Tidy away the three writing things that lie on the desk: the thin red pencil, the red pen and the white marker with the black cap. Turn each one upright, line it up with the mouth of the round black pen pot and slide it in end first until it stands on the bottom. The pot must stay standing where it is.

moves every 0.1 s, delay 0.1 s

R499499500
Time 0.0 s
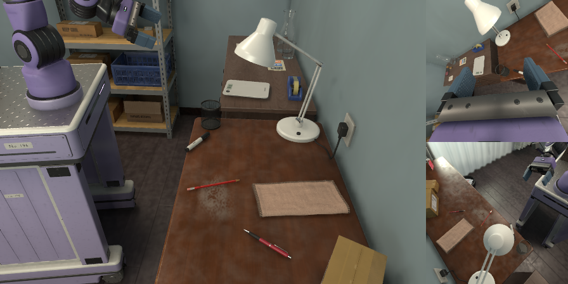C536 R461565476589544514493542410094e355469509

R501503501498499500500
R505510501496497501500
R508518501494494503500
R509523501491491504500
R510530502488489505500
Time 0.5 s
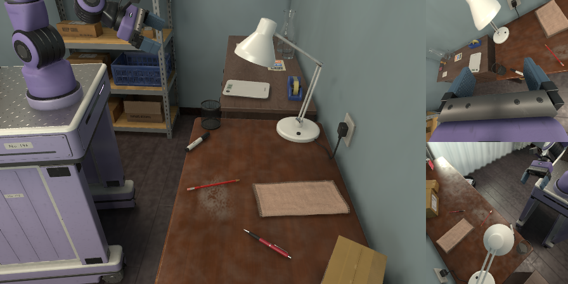C536 R464571476586548516498535406094e360470506

R512537502487488505460
R512542502488487505460
R511545502488486505460
R511548502489486505481
R511552502490486506500
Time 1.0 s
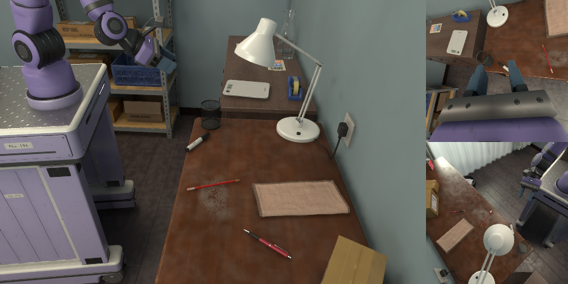C536 R471593477576560524519514403041e383474496

R510554502490485506500
R509553502491485505500
R508553503492484505500
R507553503493484505500
R506552502493484505500
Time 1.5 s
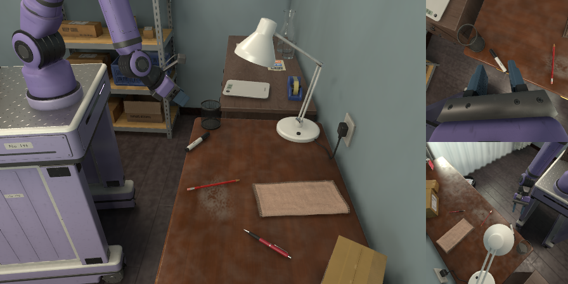C536 R477623478561573532546501411041e413488486

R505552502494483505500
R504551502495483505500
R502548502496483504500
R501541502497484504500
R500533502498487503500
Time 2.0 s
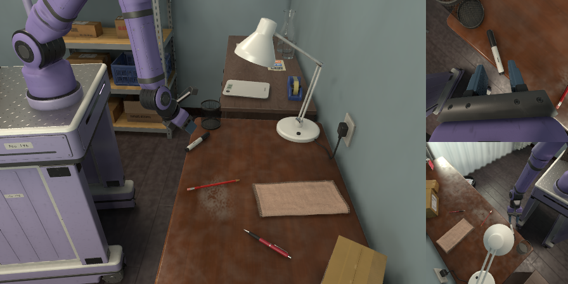C536 R479652478542581542572499431041e436509479

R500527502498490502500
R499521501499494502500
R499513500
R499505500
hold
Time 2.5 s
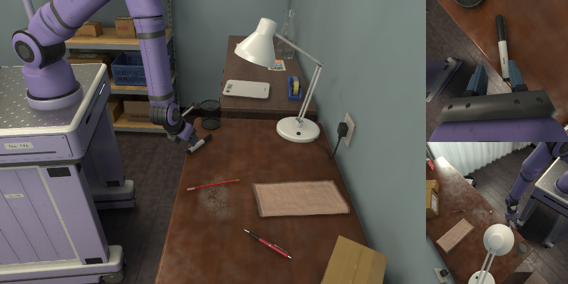C536 R480664479533583545580500441041e445521476

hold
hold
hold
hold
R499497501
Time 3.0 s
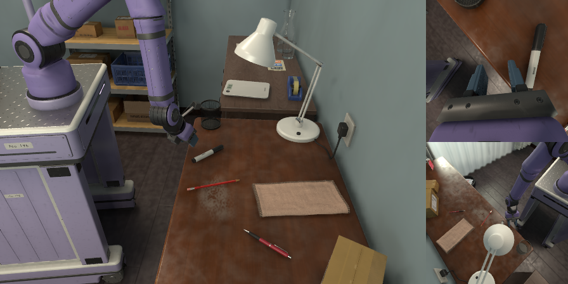C536 R480664479533583545580500440041e445522476

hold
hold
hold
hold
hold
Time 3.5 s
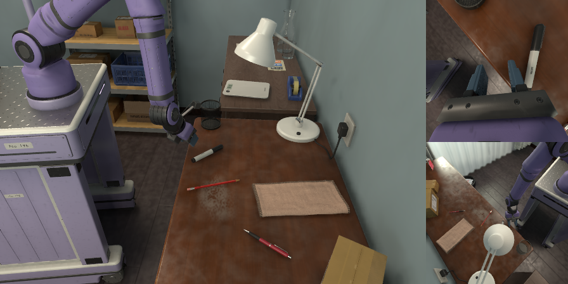C536 R480663479533583545580500440041e445521477

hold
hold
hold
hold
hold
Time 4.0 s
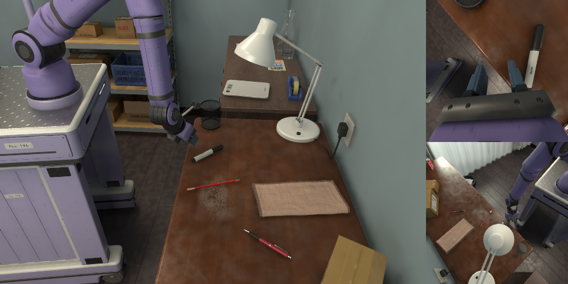C536 R480663479533583545580500440041e445521477

R502498493500502500500
R506497484499505500500
R510497475499509500500
R512497471499512501500
R511498473499512501500
R508500479499511500500
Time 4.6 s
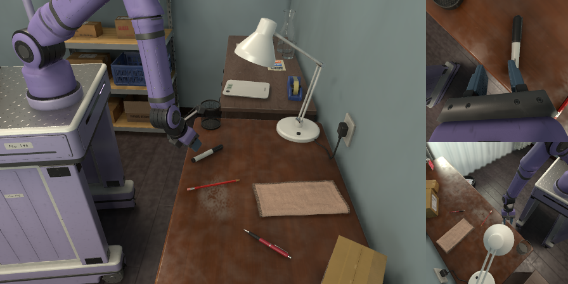C536 R484663469538584540572500431041e444522474

R505502487500509500500
R502502494500506500500
hold
R499499500
hold
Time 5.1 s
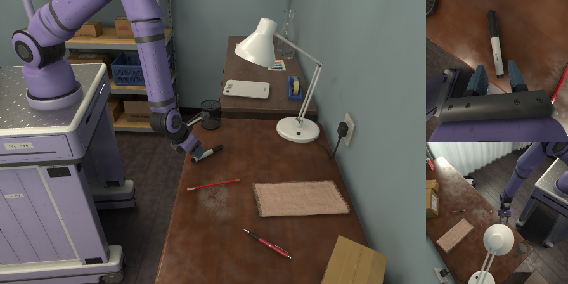C536 R486664462542584534562500422041e444523471

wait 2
R500501501500501500500
R501503500
R501504500
R500504500500500499500
R500504501
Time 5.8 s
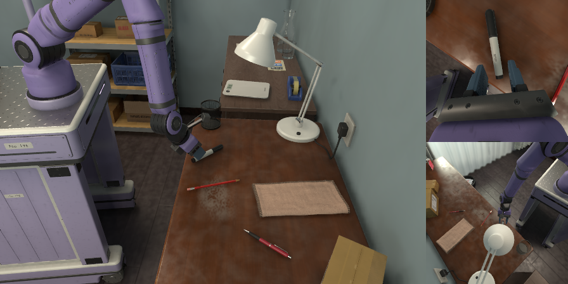C536 R487665462543584534561500421041e445524471

R500504501
R500504501
R499504500
R499504500
R499504500
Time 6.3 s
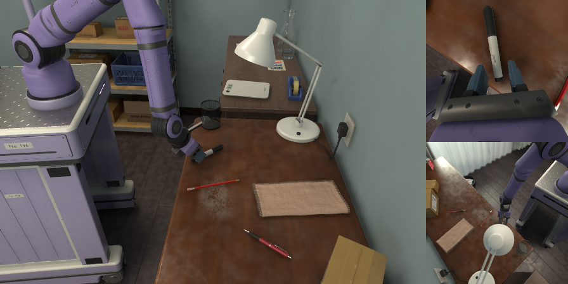C536 R487668462543584534561500421041e446527470

R499504501
R499504501
R499504501
R499504500
R499504500
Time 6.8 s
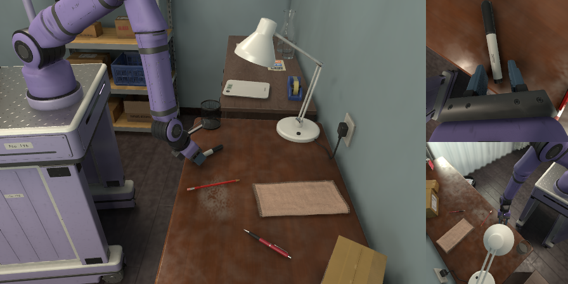C536 R487671462543584534561500421041e448529469

R499499501
hold
hold
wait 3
R499499500500500500468
hold
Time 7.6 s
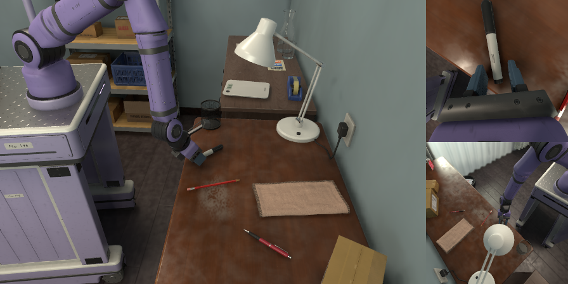C536 R487671462543584534561500421041e448529469

hold
hold
hold
hold
R499498501500500500504
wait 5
R499490502501502499500
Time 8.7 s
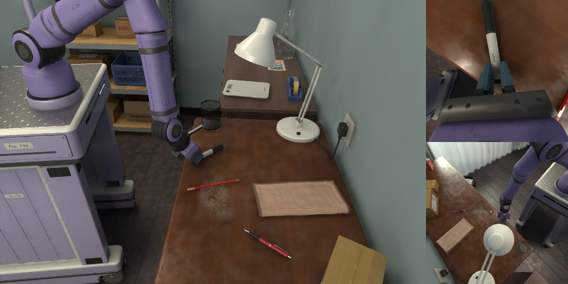C536 R487671462543584534561500421016e448529469

R498481503503505499500
R497477505505509498500
R497479507507512498500
R496481510509514498500
R496482512511515498500
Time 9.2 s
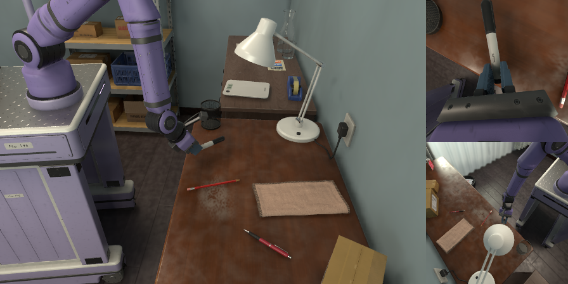C536 R486662464551580534549506413016e443523469

R497482513511515498500
R498482512511514498500
R498483514512514498500
R498484515513514499500
R498484516513513499500
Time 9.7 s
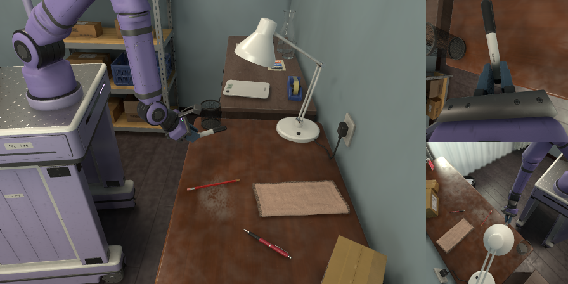C536 R485653472563570534523525406016e438516468

R498484516513513499500
R499485517513512500500
R500485518514512501500
R499485518514512501500
R500485518515511501500
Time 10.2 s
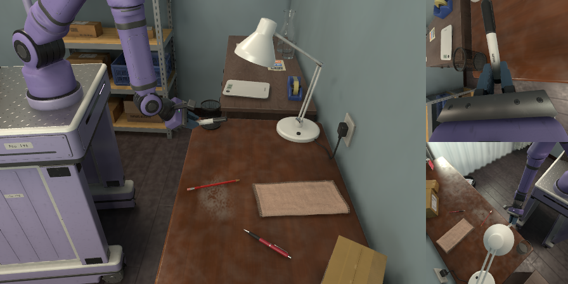C536 R485645481571561534501548412016e434512468

R500485519515511501500
R500485519515511502500
R500486519515510502500
R501486519516510503500
R501486518515510503500
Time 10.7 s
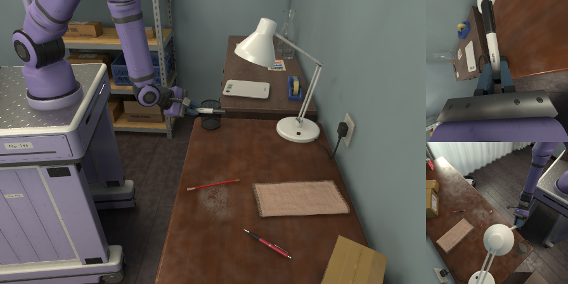C536 R486638490576554536482571432016e431509468

R501486518515509503500
R501487518516509504500
R501487518516509504500
R501487518516508505500
R501488517515508505500
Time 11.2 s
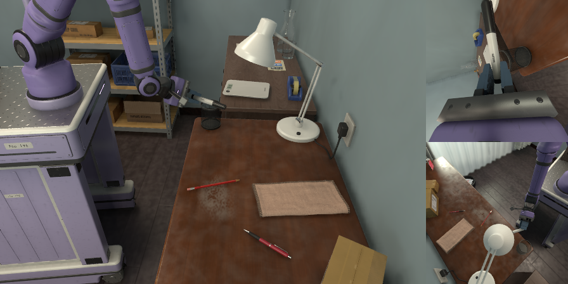C536 R487631500579549537466585460016e428506468

R501488516515508505500
R502488516516507506500
R502488515516507507500
R502489514515507507500
R502490513515508507500
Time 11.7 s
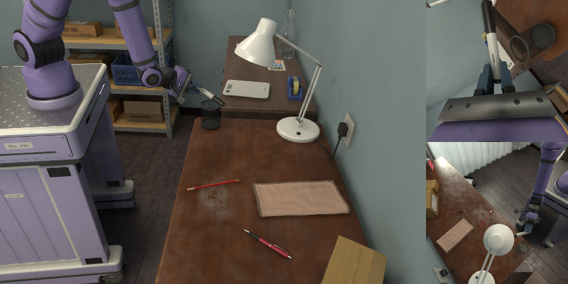C536 R489625509579546540453588492016e425503468

R502490512515507507500
R502490512515507507500
R503491511515507508500
R503492511515506508500
R503492510515506509500e495502488
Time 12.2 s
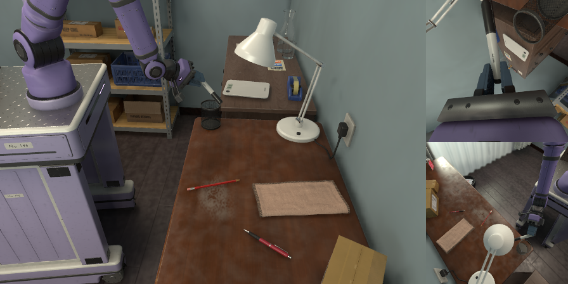C536 R491621515578546542442578524016e422502466

R503492508515507509500e494502487
R503493507515507510500
R503494507514506510500
R503494506514506510500
R504495505514506510500
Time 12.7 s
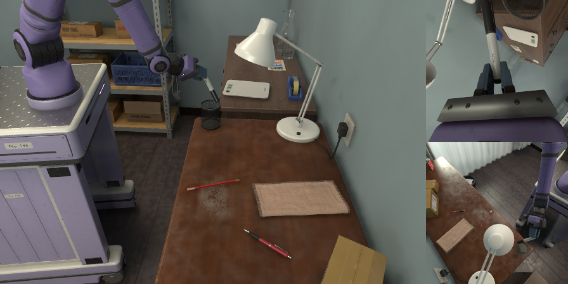C536 R493618519575548545434556551016e419503460

R504495504513506511500
R504496503513506511500
R504497502513506512500
R504497501513506512500
R504497501512506511500
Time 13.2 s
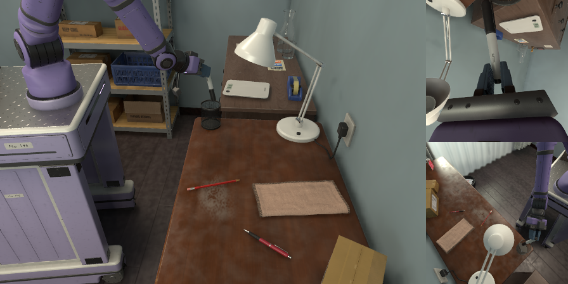C536 R496616520570552549433525569016e417507452

R504498500510505510500
R503499499508504509500
R501500500507503507500
R501500500505503505500
hold
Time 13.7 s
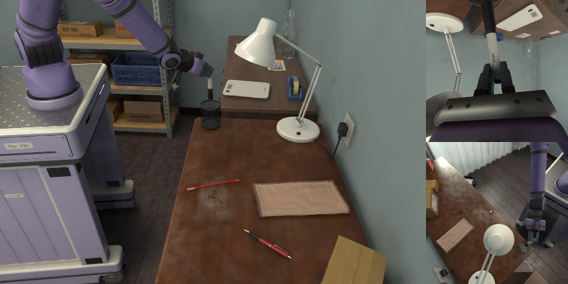C536 R498616520565554553437502577016e415513443

R499499501
hold
hold
R499506501
R499513501
R499521501500500501500
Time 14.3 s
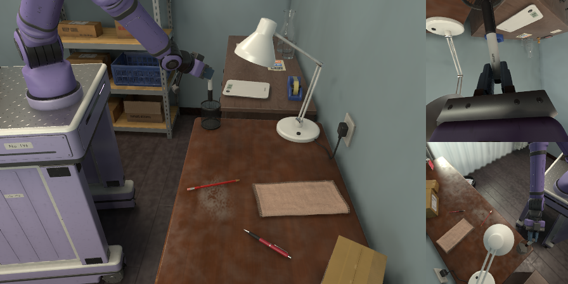C536 R498619520565555552437500578016e416514443

R500527502499500502500
R504530505495500506500
R508531509492500510500
R509528509491500511500e529491546
R509526509491500510500e526492546
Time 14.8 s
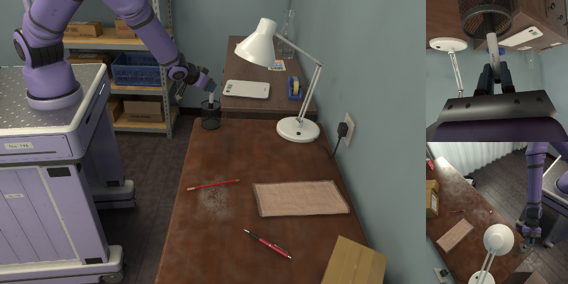C536 R501634522559565548437499578016e428519449

R506520507493500508500e520497535
R504516505495500505500e515500526
R502512502497500503500e511501517
R500508501
R499503500
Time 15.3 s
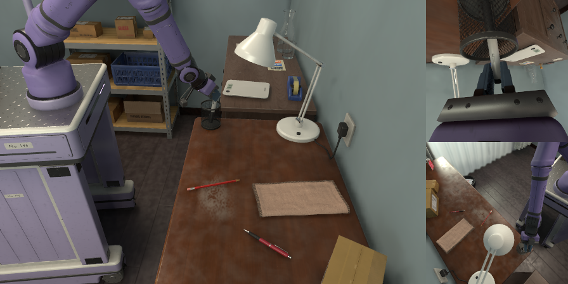C536 R504644525551575542437500578016e438518466

hold
R499499501
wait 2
R500501500
R500503500499501500500
R499504500
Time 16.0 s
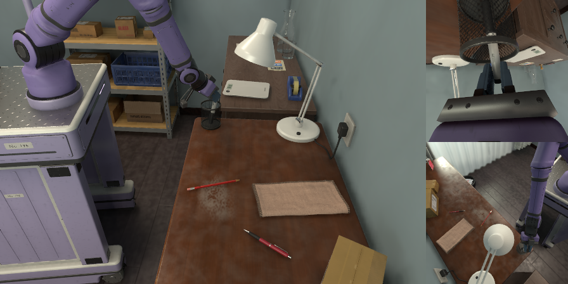C536 R504645525551575541437500578016e439519467

R499499500500500500500
hold
hold
hold
hold
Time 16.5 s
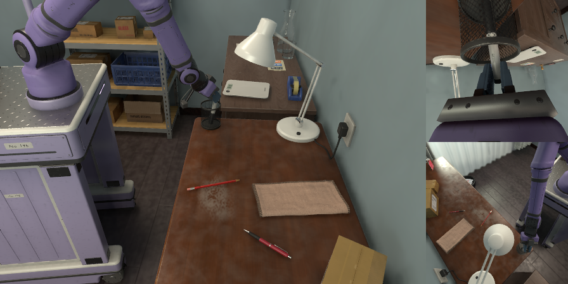C536 R504645525551576541437500578016e439519467

hold
R499499500500500500510
hold
R499498501
hold
hold
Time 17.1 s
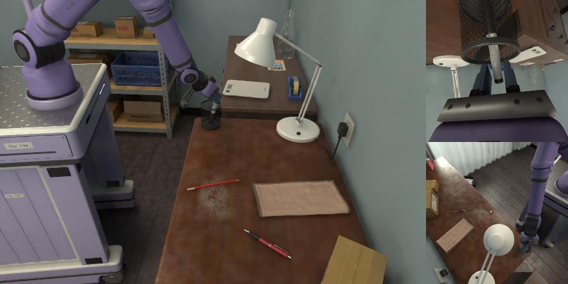C536 R504645525551576541437500578026e439519467

R499499500
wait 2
R497490498498499500500
R496480494496498499500
R497474488493495497500
R498474482489492496500
R499475475487491496500
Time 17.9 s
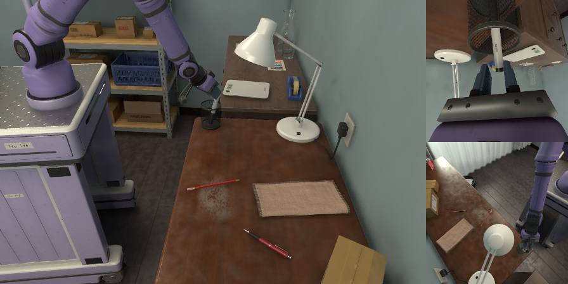C536 R504639522551577538435506575026e434512468

R500478471486490496500
R502482464485489496500
R503485461485489496500
R504489457485490497500
R505491456485490497500
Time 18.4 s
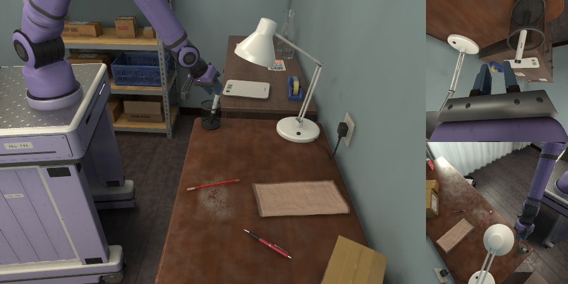C536 R504628504550582527423529557026e423502468

R506494452485489497500
R507497449485489497507
R508500449486490498500
R509501447486490498500
R508503447486489498500
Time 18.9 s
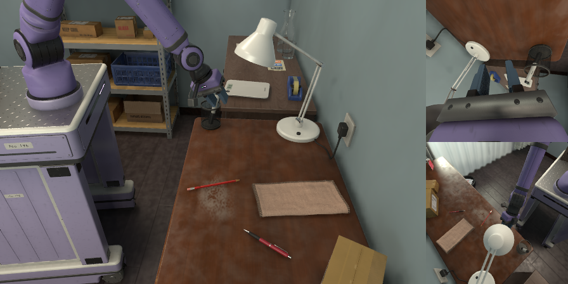C536 R508626478550586514416545530033e418503459

R508505449486490498500
R509507447486490499500
R509508450487490499500
R509510448487490499500
R509511450486490500500
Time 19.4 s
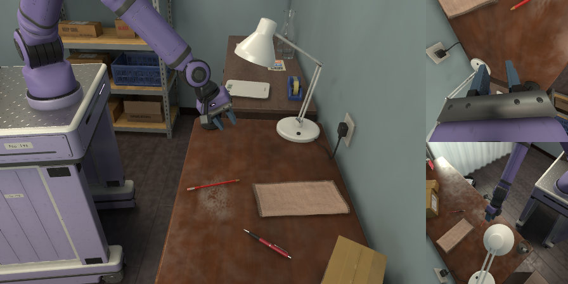C536 R513630448550587501413550500033e416511445

R509513450486491500500
R510513451486490500500
R510515451486490500500
R509516451485490500500
R509517453485490501500
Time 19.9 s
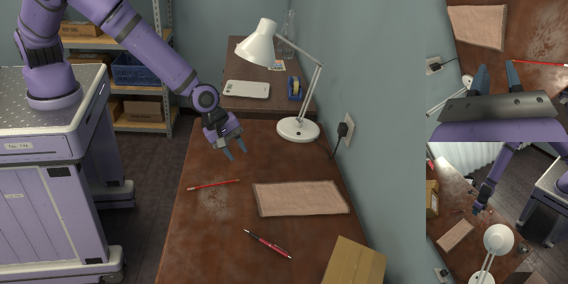C536 R519638420550586489416545470033e417524434

R509518455485489502500
R508520457485490502500
R509520461485490502500
R509519467485490502500
R507520470484490502500
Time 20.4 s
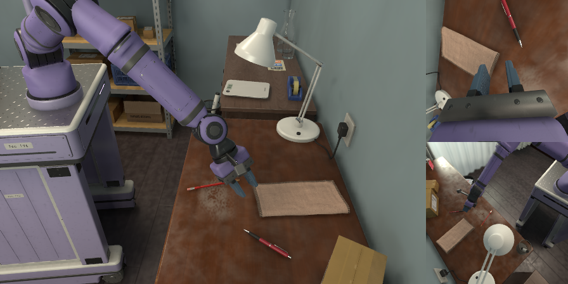C536 R524649396550583475423530443033e423539429

R506519475484490503500
R505518480485490503500e523517512
R504517486487492503500e515518506
R503514491489494502500e507518499
R502513495492496502500e501518493
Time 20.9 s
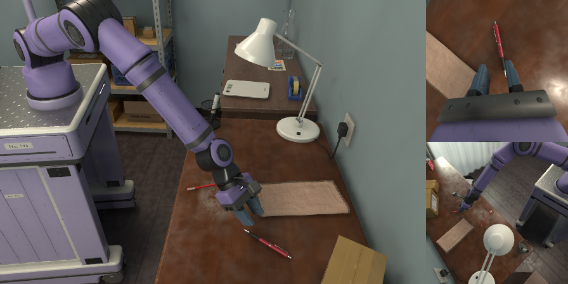C536 R527660383551577463434507425033e433549433

R501513497495497501500e499517492
R500508499e499511495
hold
R499498501
hold
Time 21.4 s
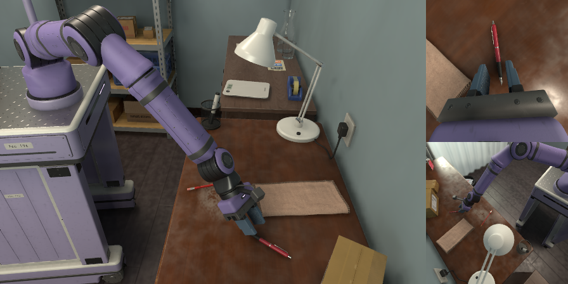C536 R528666381552575459438500422033e433555430

hold
R498500501
R498502500
R498504500
R498503500
R498503500
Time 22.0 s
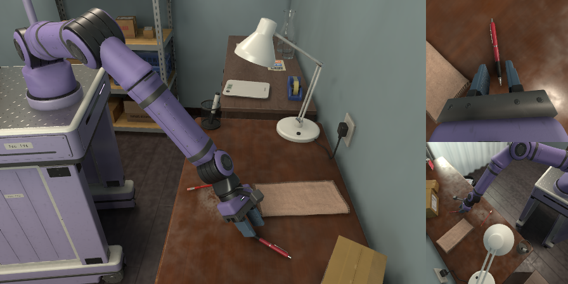C536 R527668381552575459438500422033e433556429

R498503500
R498504501
R498504500
R499504501
R499503501
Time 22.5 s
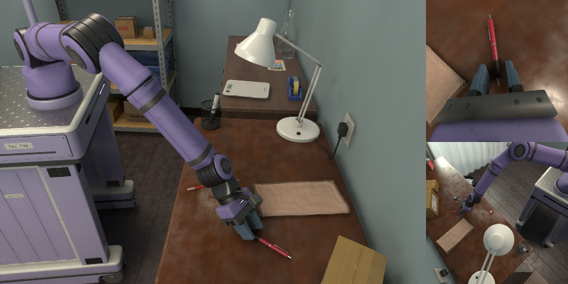C536 R527670380552575459438500422033e432559428

R499498501
hold
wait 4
R499498500500500500467
hold
hold
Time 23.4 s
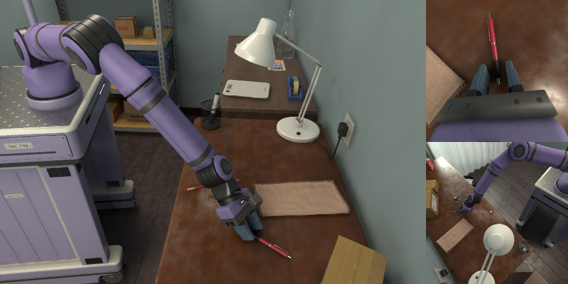C536 R527671380552575459438500422027e432559428

hold
hold
hold
R498491502498498500500
R497485504496496500500
R495484505492493500500
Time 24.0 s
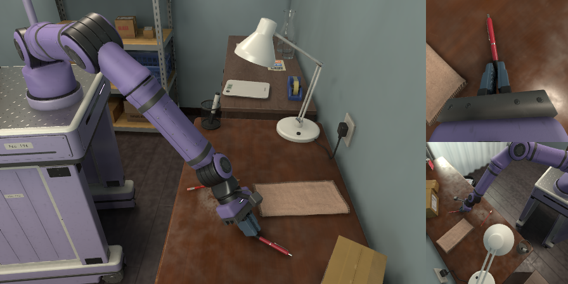C536 R526669380552575459440498420008e432558428

R494486508489489500500
R493485509487488500500
R493484511487488501500
R493485515486488501500
R492486517486488502500
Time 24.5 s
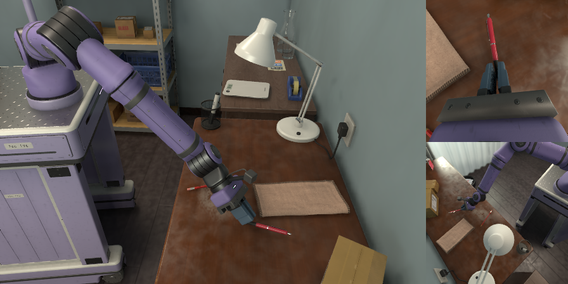C536 R523661385560566455457479412008e423554422

R490486519485488502500
R490485522485489503500
R490485525485489503500
R490485527485489504500
R488486528485490505500
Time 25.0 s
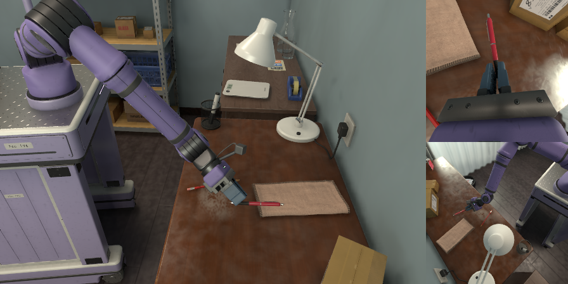C536 R519654397567556451478453415008e419546422

R489485530485491505500
R488484532485491505500
R488485534485490506500
R488485535485491506500
R488485536485492507500
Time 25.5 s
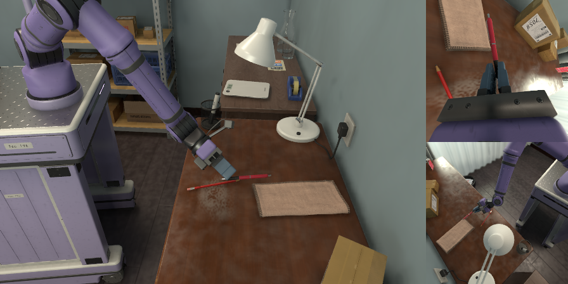C536 R513647414571549449499429430008e423534431

R488484538485492507500
R488484539485491507500
R488485539485492508500
R488485540485492509500
R488485542486492509500
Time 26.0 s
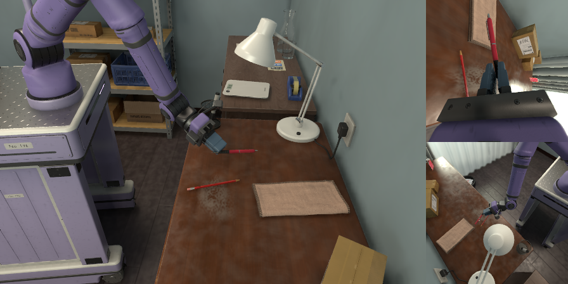C536 R507639435572545447520414454008e429522447

R488484542486492509500
R488485541486493509500
R488485542486493510500
R489486542486493510500
R490486542486493511500
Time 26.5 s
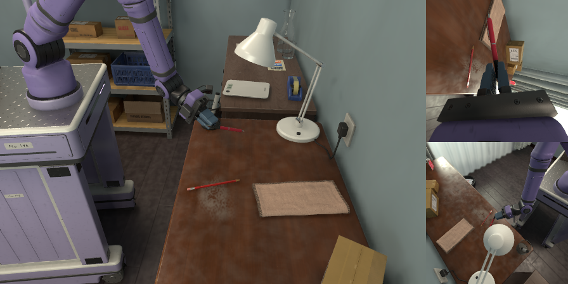C536 R501631457572544446541411482008e433512468

R490487540487493511500
R490487540487492511500
R491488538487493512500
R492488538488493512500e496488532
R492489537489493512500e494489528
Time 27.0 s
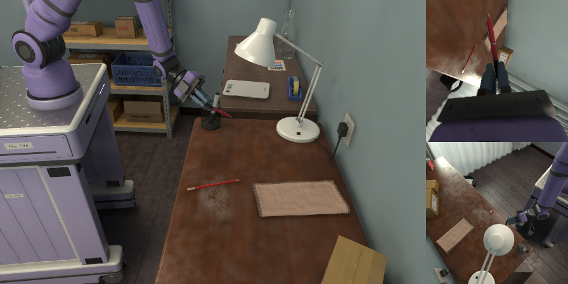C536 R496625479570546445560421510008e434503489

R492490536488492513500
R494491533489492513500
R495490533489492513500
R495491531489492513500
R496492529490492513500
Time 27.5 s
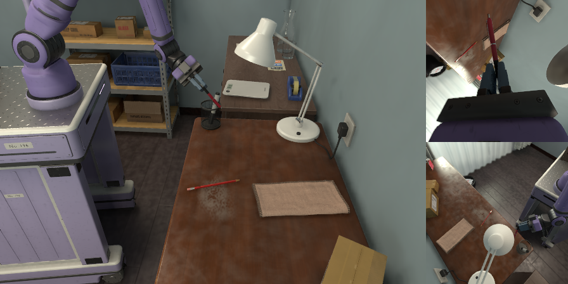C536 R493620498566551445574442535008e430497504

R497493526491492514500
R497493525491492514500
R498495522491492514500
R499496520491492514500
R500496517492491514500e497498505
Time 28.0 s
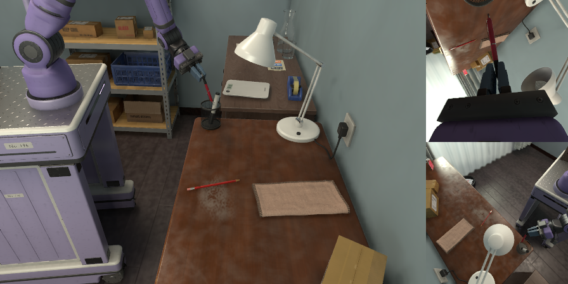C536 R492617511560558445579471555008e425494515

R501496515493491514500
R501498511494493512500
R501499509495494510500
R501500507496495508500
R500499505497496506500
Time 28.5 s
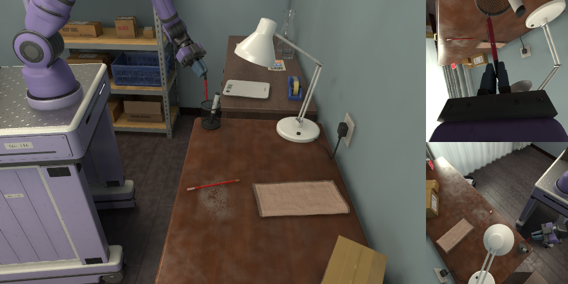C536 R493616518553565445574496567008e424493517

R500499503
hold
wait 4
R498499499
hold
hold
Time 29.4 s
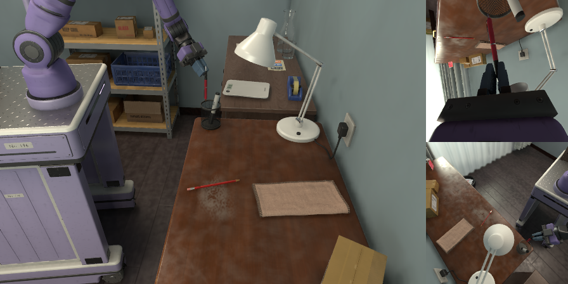C536 R493616519552566446572500569008e424493518

hold
R499506500
R499514501
R500523501500500501500
R501528500501500503500
R505530496504499507500
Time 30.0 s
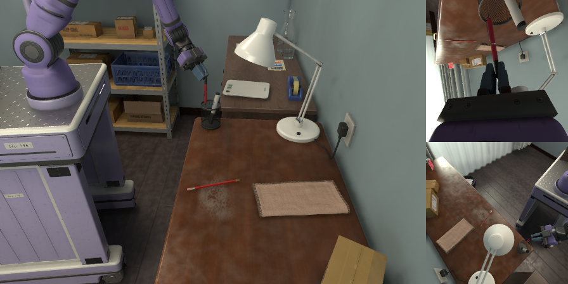C536 R493622519552566445572500569008e429497519

R509529493507499511500
R512528492508500513500
R511525494508500513500
R509521495507500510500e515516482
R506516496505500506500
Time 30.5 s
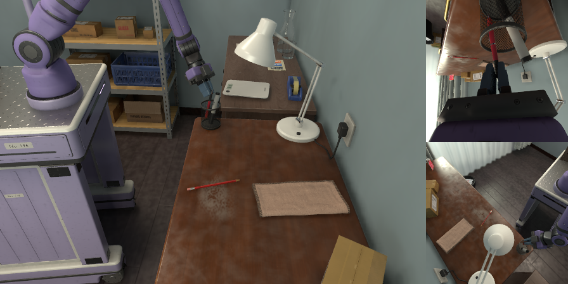C536 R499639516538580454571507570008e439506513

R502512498502500504500
R500508500501500502500
R499504500
hold
hold
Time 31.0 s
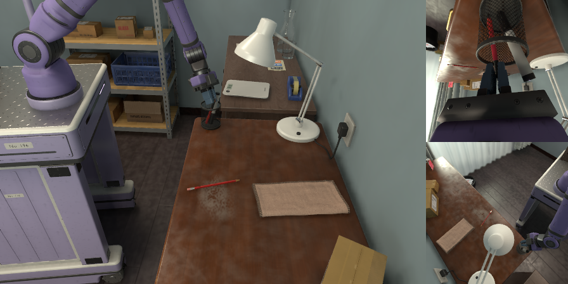C536 R500645515532585458571508570008e443511509

R499499500
hold
R499500500
R499502499
R499504499
R499504499
R499499501
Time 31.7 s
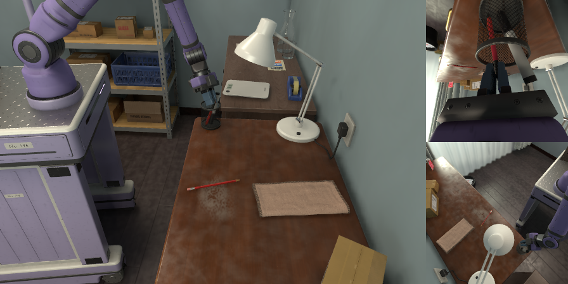C536 R501646514532585458571508570008e444511509

R498498501
hold
hold
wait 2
R499499500500500500510
hold
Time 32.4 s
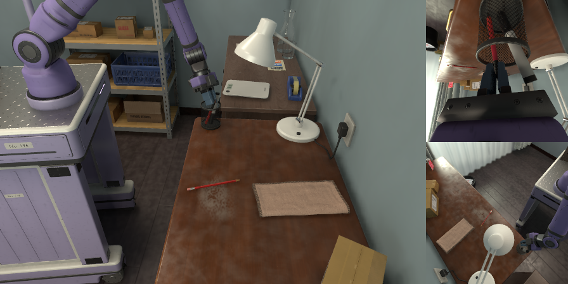C536 R500646514532585458571508570008e444511509

hold
hold
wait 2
R498491501501502498500
R496484502503504497500
R496482500506507495500
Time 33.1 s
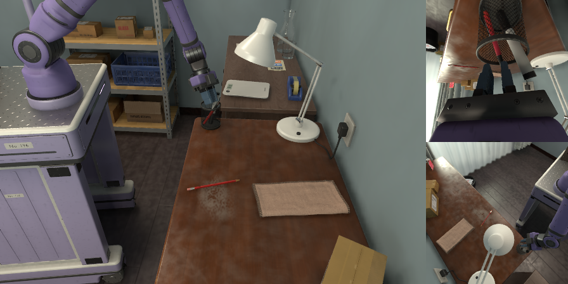C536 R500644515532585458572506569018e443510509

R496484497508511493500
R496486494510513492500
R496488491511513492500
R496490486511514492500
R496491484511514493500
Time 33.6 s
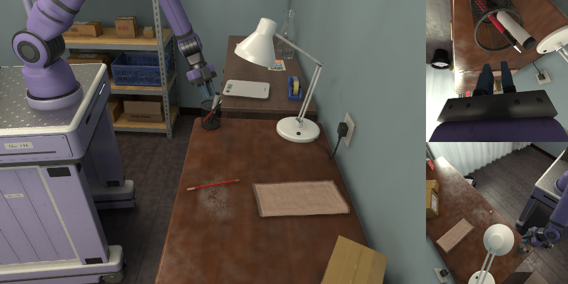C536 R498636511536587466585485551018e436503505

R496493481511514493500
R497495478511514493500
R496497475511514493500
R495498473511514494511
R496500471511514494500e493499471
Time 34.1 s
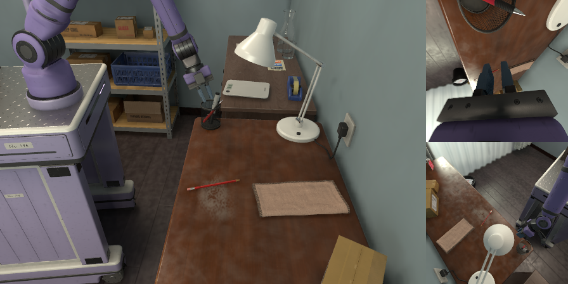C536 R497634499539588474591466522018e430499497

R496501469512514494500
R496503468512514494500
R496504468512513495500
R496505466512514495500
R497506466512514495500
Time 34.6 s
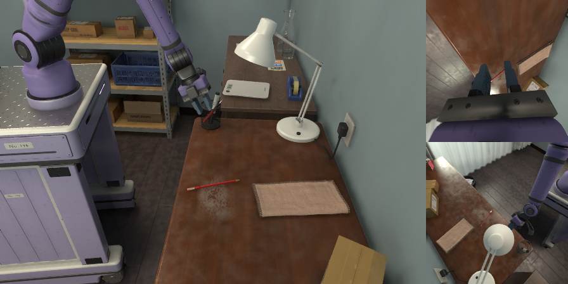C536 R495636482543589483589455489029e426500479

R497507465512514495500
R496509465512514496500
R496510465513514496500
R497510465513514496500e480523447
R497511464513514496500
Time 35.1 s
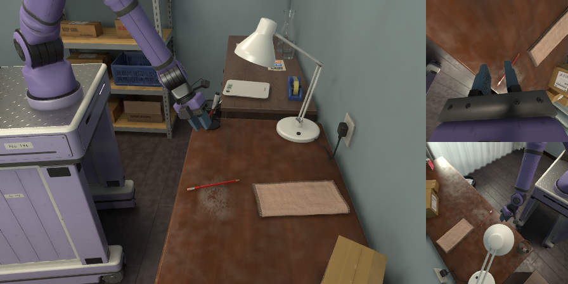C536 R493642463547588492577455455029e419507453

R497512467513513497500
R497514467513513497500
R497514469513514498500
R496515470513514498500
R497515473513514498500
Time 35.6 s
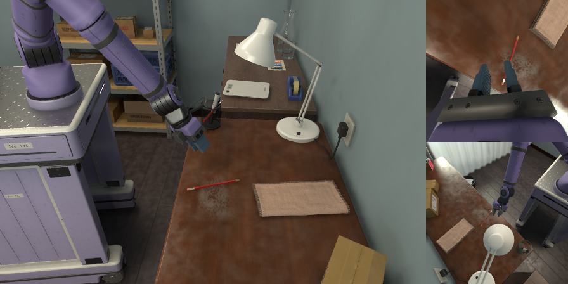C536 R492649444550587501560466427029e408520431

R498516475513513498500
R498516477513513499500
R498517479514513499500
R499516484513512499500
R498515487511511500500
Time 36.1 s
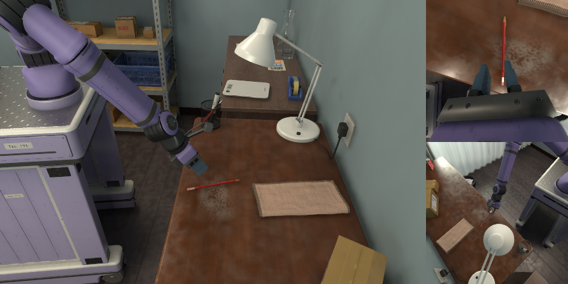C536 R491659431553584510538487408029e401534417

R498513491509509500500
R499513494507507500500
R499513496505505500500
R499507499
hold
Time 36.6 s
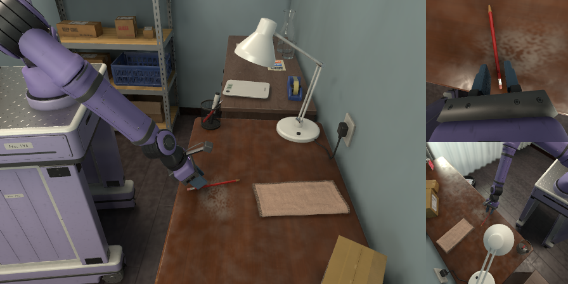C536 R490667427555582514525500403029e400543412

hold
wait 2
R500499501
R499500501
R498502500
R498503500
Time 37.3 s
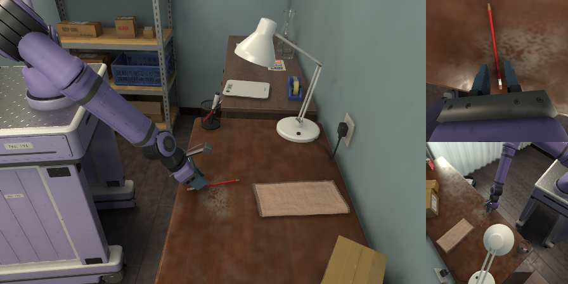C536 R490668427555582514525500403029e399545411

R498503501
R498503501
R498504500500501500500
R499504500
R499504500
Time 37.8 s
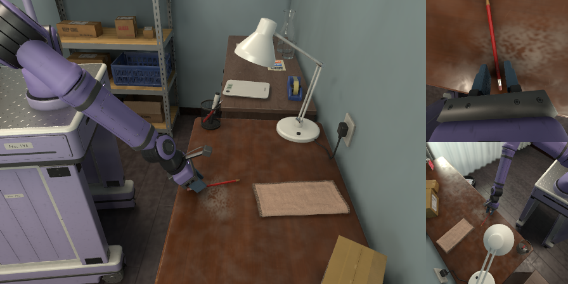C536 R490671427555582514524500403029e398548409

R499504501
R499503501
R499499501
hold
hold
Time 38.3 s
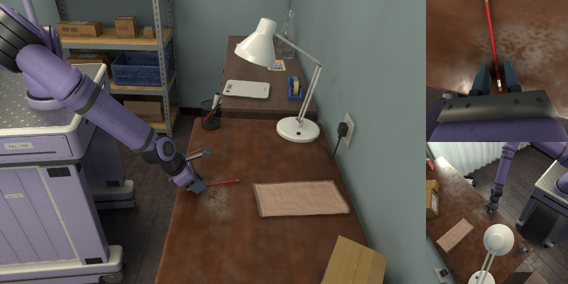C536 R490672427555582514524500403029e398550408

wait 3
R499499501500500500471
hold
R499498501
hold
hold
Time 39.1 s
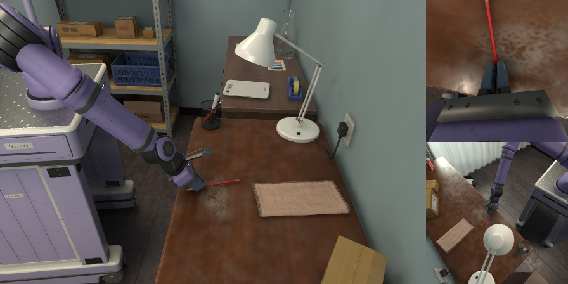C536 R490672427555582514524500403006e398549408

hold
hold
hold
R500498502
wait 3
R499490501498498500500
R499482502495496500500
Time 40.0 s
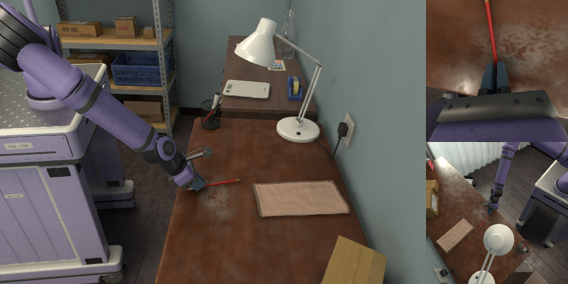C536 R490672427555582514524500403006e398549409

R499478505491494499500
R499478507487493499500
R499476509485491500500
R499476512485490500500
R499475515485490500500
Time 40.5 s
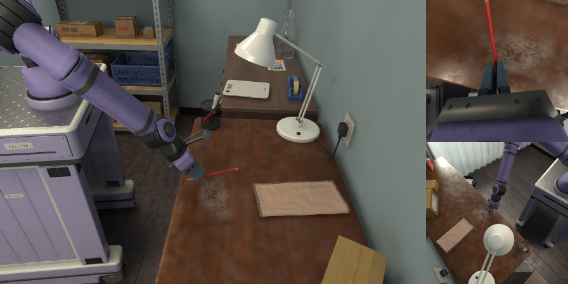C536 R490661430554584505536482408006e397539413

R499476517485490501500
R500476522484489502500
R500476524484490502500
R499477524485490502500
R498477527485490503500
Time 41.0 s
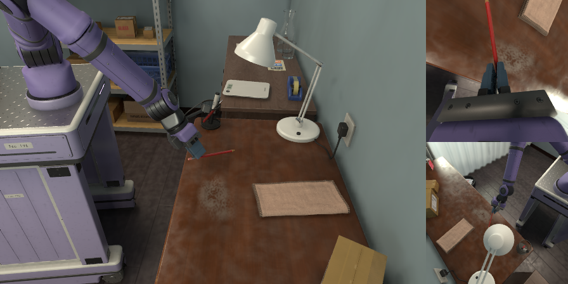C536 R490648439553584490553459426006e402524424

R498477529485490503500
R499477530484490503500e516473538
R499478531484490504500e516474540
R499479533485490505500
R500479534485490505500
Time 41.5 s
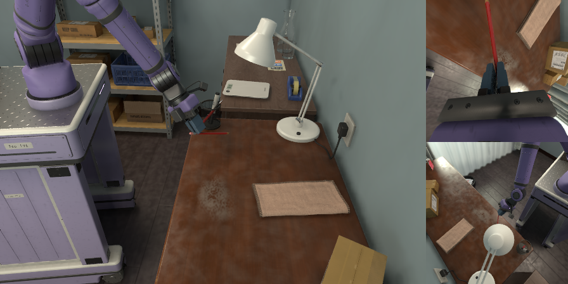C536 R490636455551583476568444452006e411509444

R500479535485490505500
R499480535485491505500
R499481535485491505500e509486540
R500481536485490506500e508488538
R500483535485491507500e508491535
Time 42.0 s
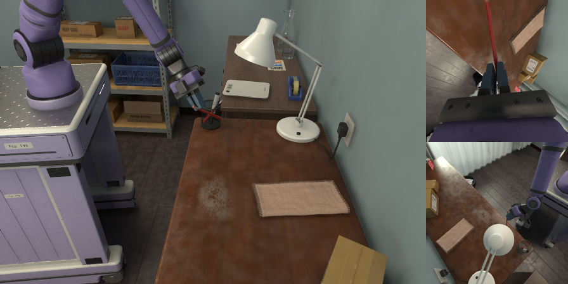C536 R491625474549579462580442483006e417497468

R500484535485491507500
R501485534486491507500
R501486533486492508500
R501488532485492508500
R501489531485491508500
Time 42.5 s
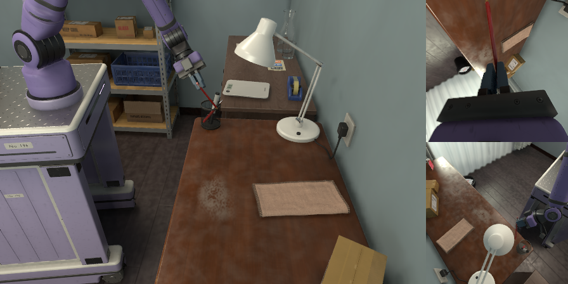C536 R492617492545573449588454512006e421493487

R501490529486492508500e510504520
R502491528486492509500
R502493525486492509500
R502494523487493509500
R503496520487494509500
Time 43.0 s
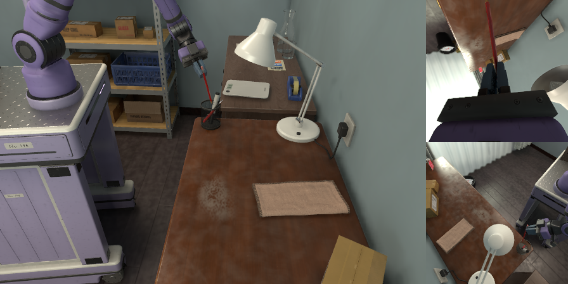C536 R493613508543565437590475536006e427495499

R502498516488494508500
R502499512490495507500
R501499508492496506500
R501500506494497504500
R500500503
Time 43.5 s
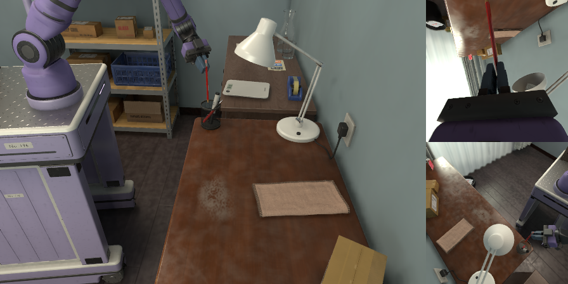C536 R495612516540558429588497548006e432499507

hold
R499499500500500500500
hold
R499500501
R499505501
R499512501500501501500
R499521501e516516499
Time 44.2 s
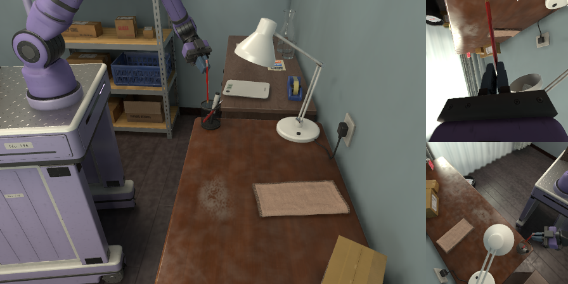C536 R495613517540556428587500549006e434501508

R500527500501500501500e519520498
R504529497503500504500e518520494
R508529496505500508500e517520490
R509527494506500509500e515519487
R509525494505500508500
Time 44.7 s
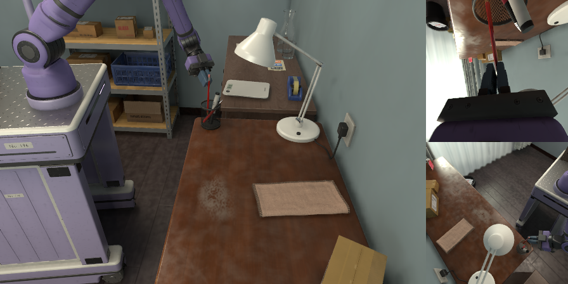C536 R497628516535562430588504548006e443510505

R506521496504500506500
R504516498503500505500
R502511498
R501508499501500501500
R499504500
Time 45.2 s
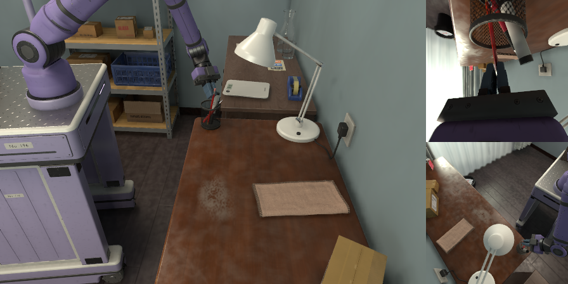C536 R501638514528570434587511548006e449518501

hold
hold
hold
R499499500
R499501500500499500500
R499503499
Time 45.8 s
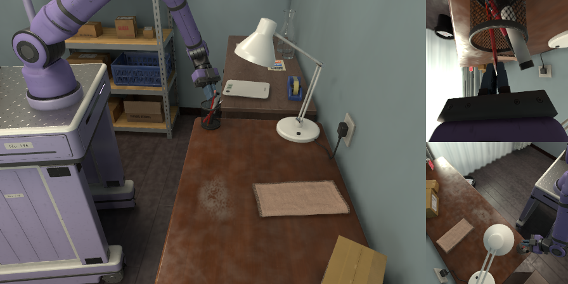C536 R501640514528570435587511549006e449519501

R499504499
R499499501
hold
hold
hold
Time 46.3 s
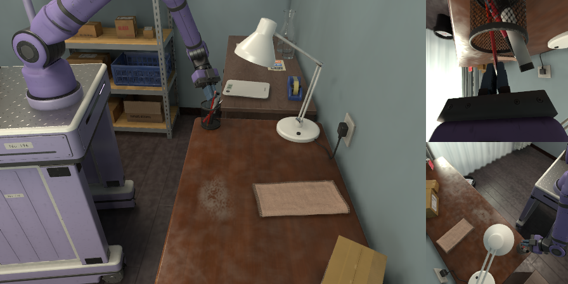C536 R501640514528570435586511549006e449519501

hold
hold
R499498499500500500510
hold
hold
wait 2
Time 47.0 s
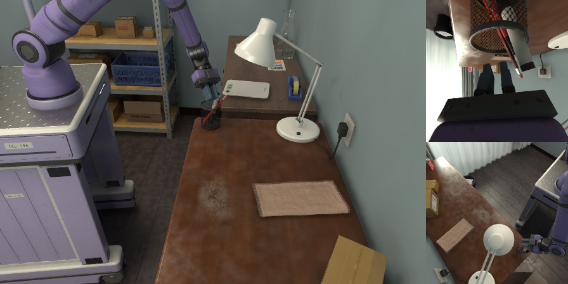C536 R501640513528570435586511549016e449519501

hold
R497493505
R494487511
R491480517
R490475520500500499540
R489469523500500499540
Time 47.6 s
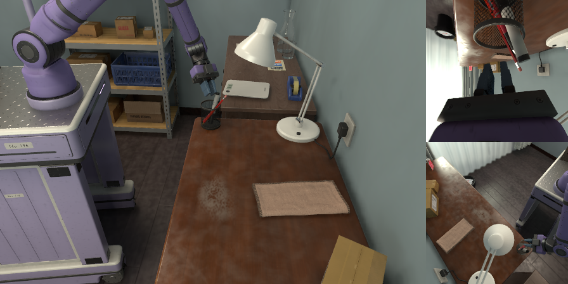C536 R499636517528570435586511549016e447515503

R489469523500500500540
R490472520500500500540
R492476517500500500540e489488504
R493481513500500500529
R495487509
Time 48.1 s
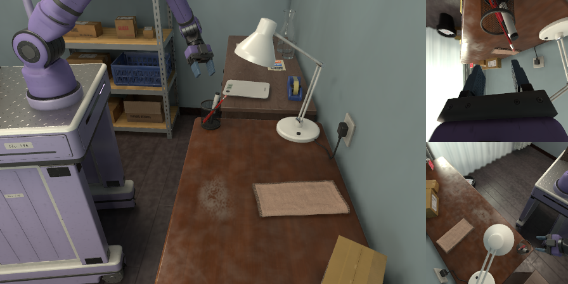C536 R494621529529570435586510550059e439506508

R497492505
hold
hold
R499499500
hold
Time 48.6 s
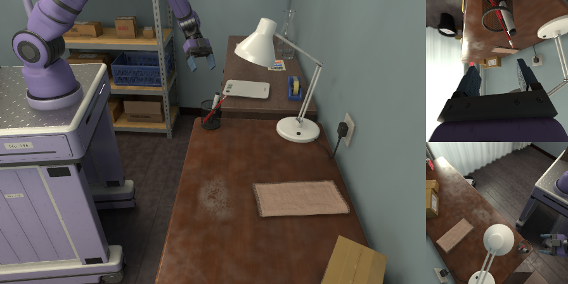C536 R493617531529571435586510549070e437504509

hold
hold
hold
hold
hold
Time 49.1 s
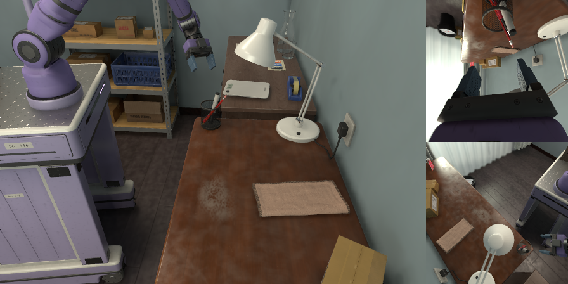C536 R493617531529570435586510549070e437504509

done
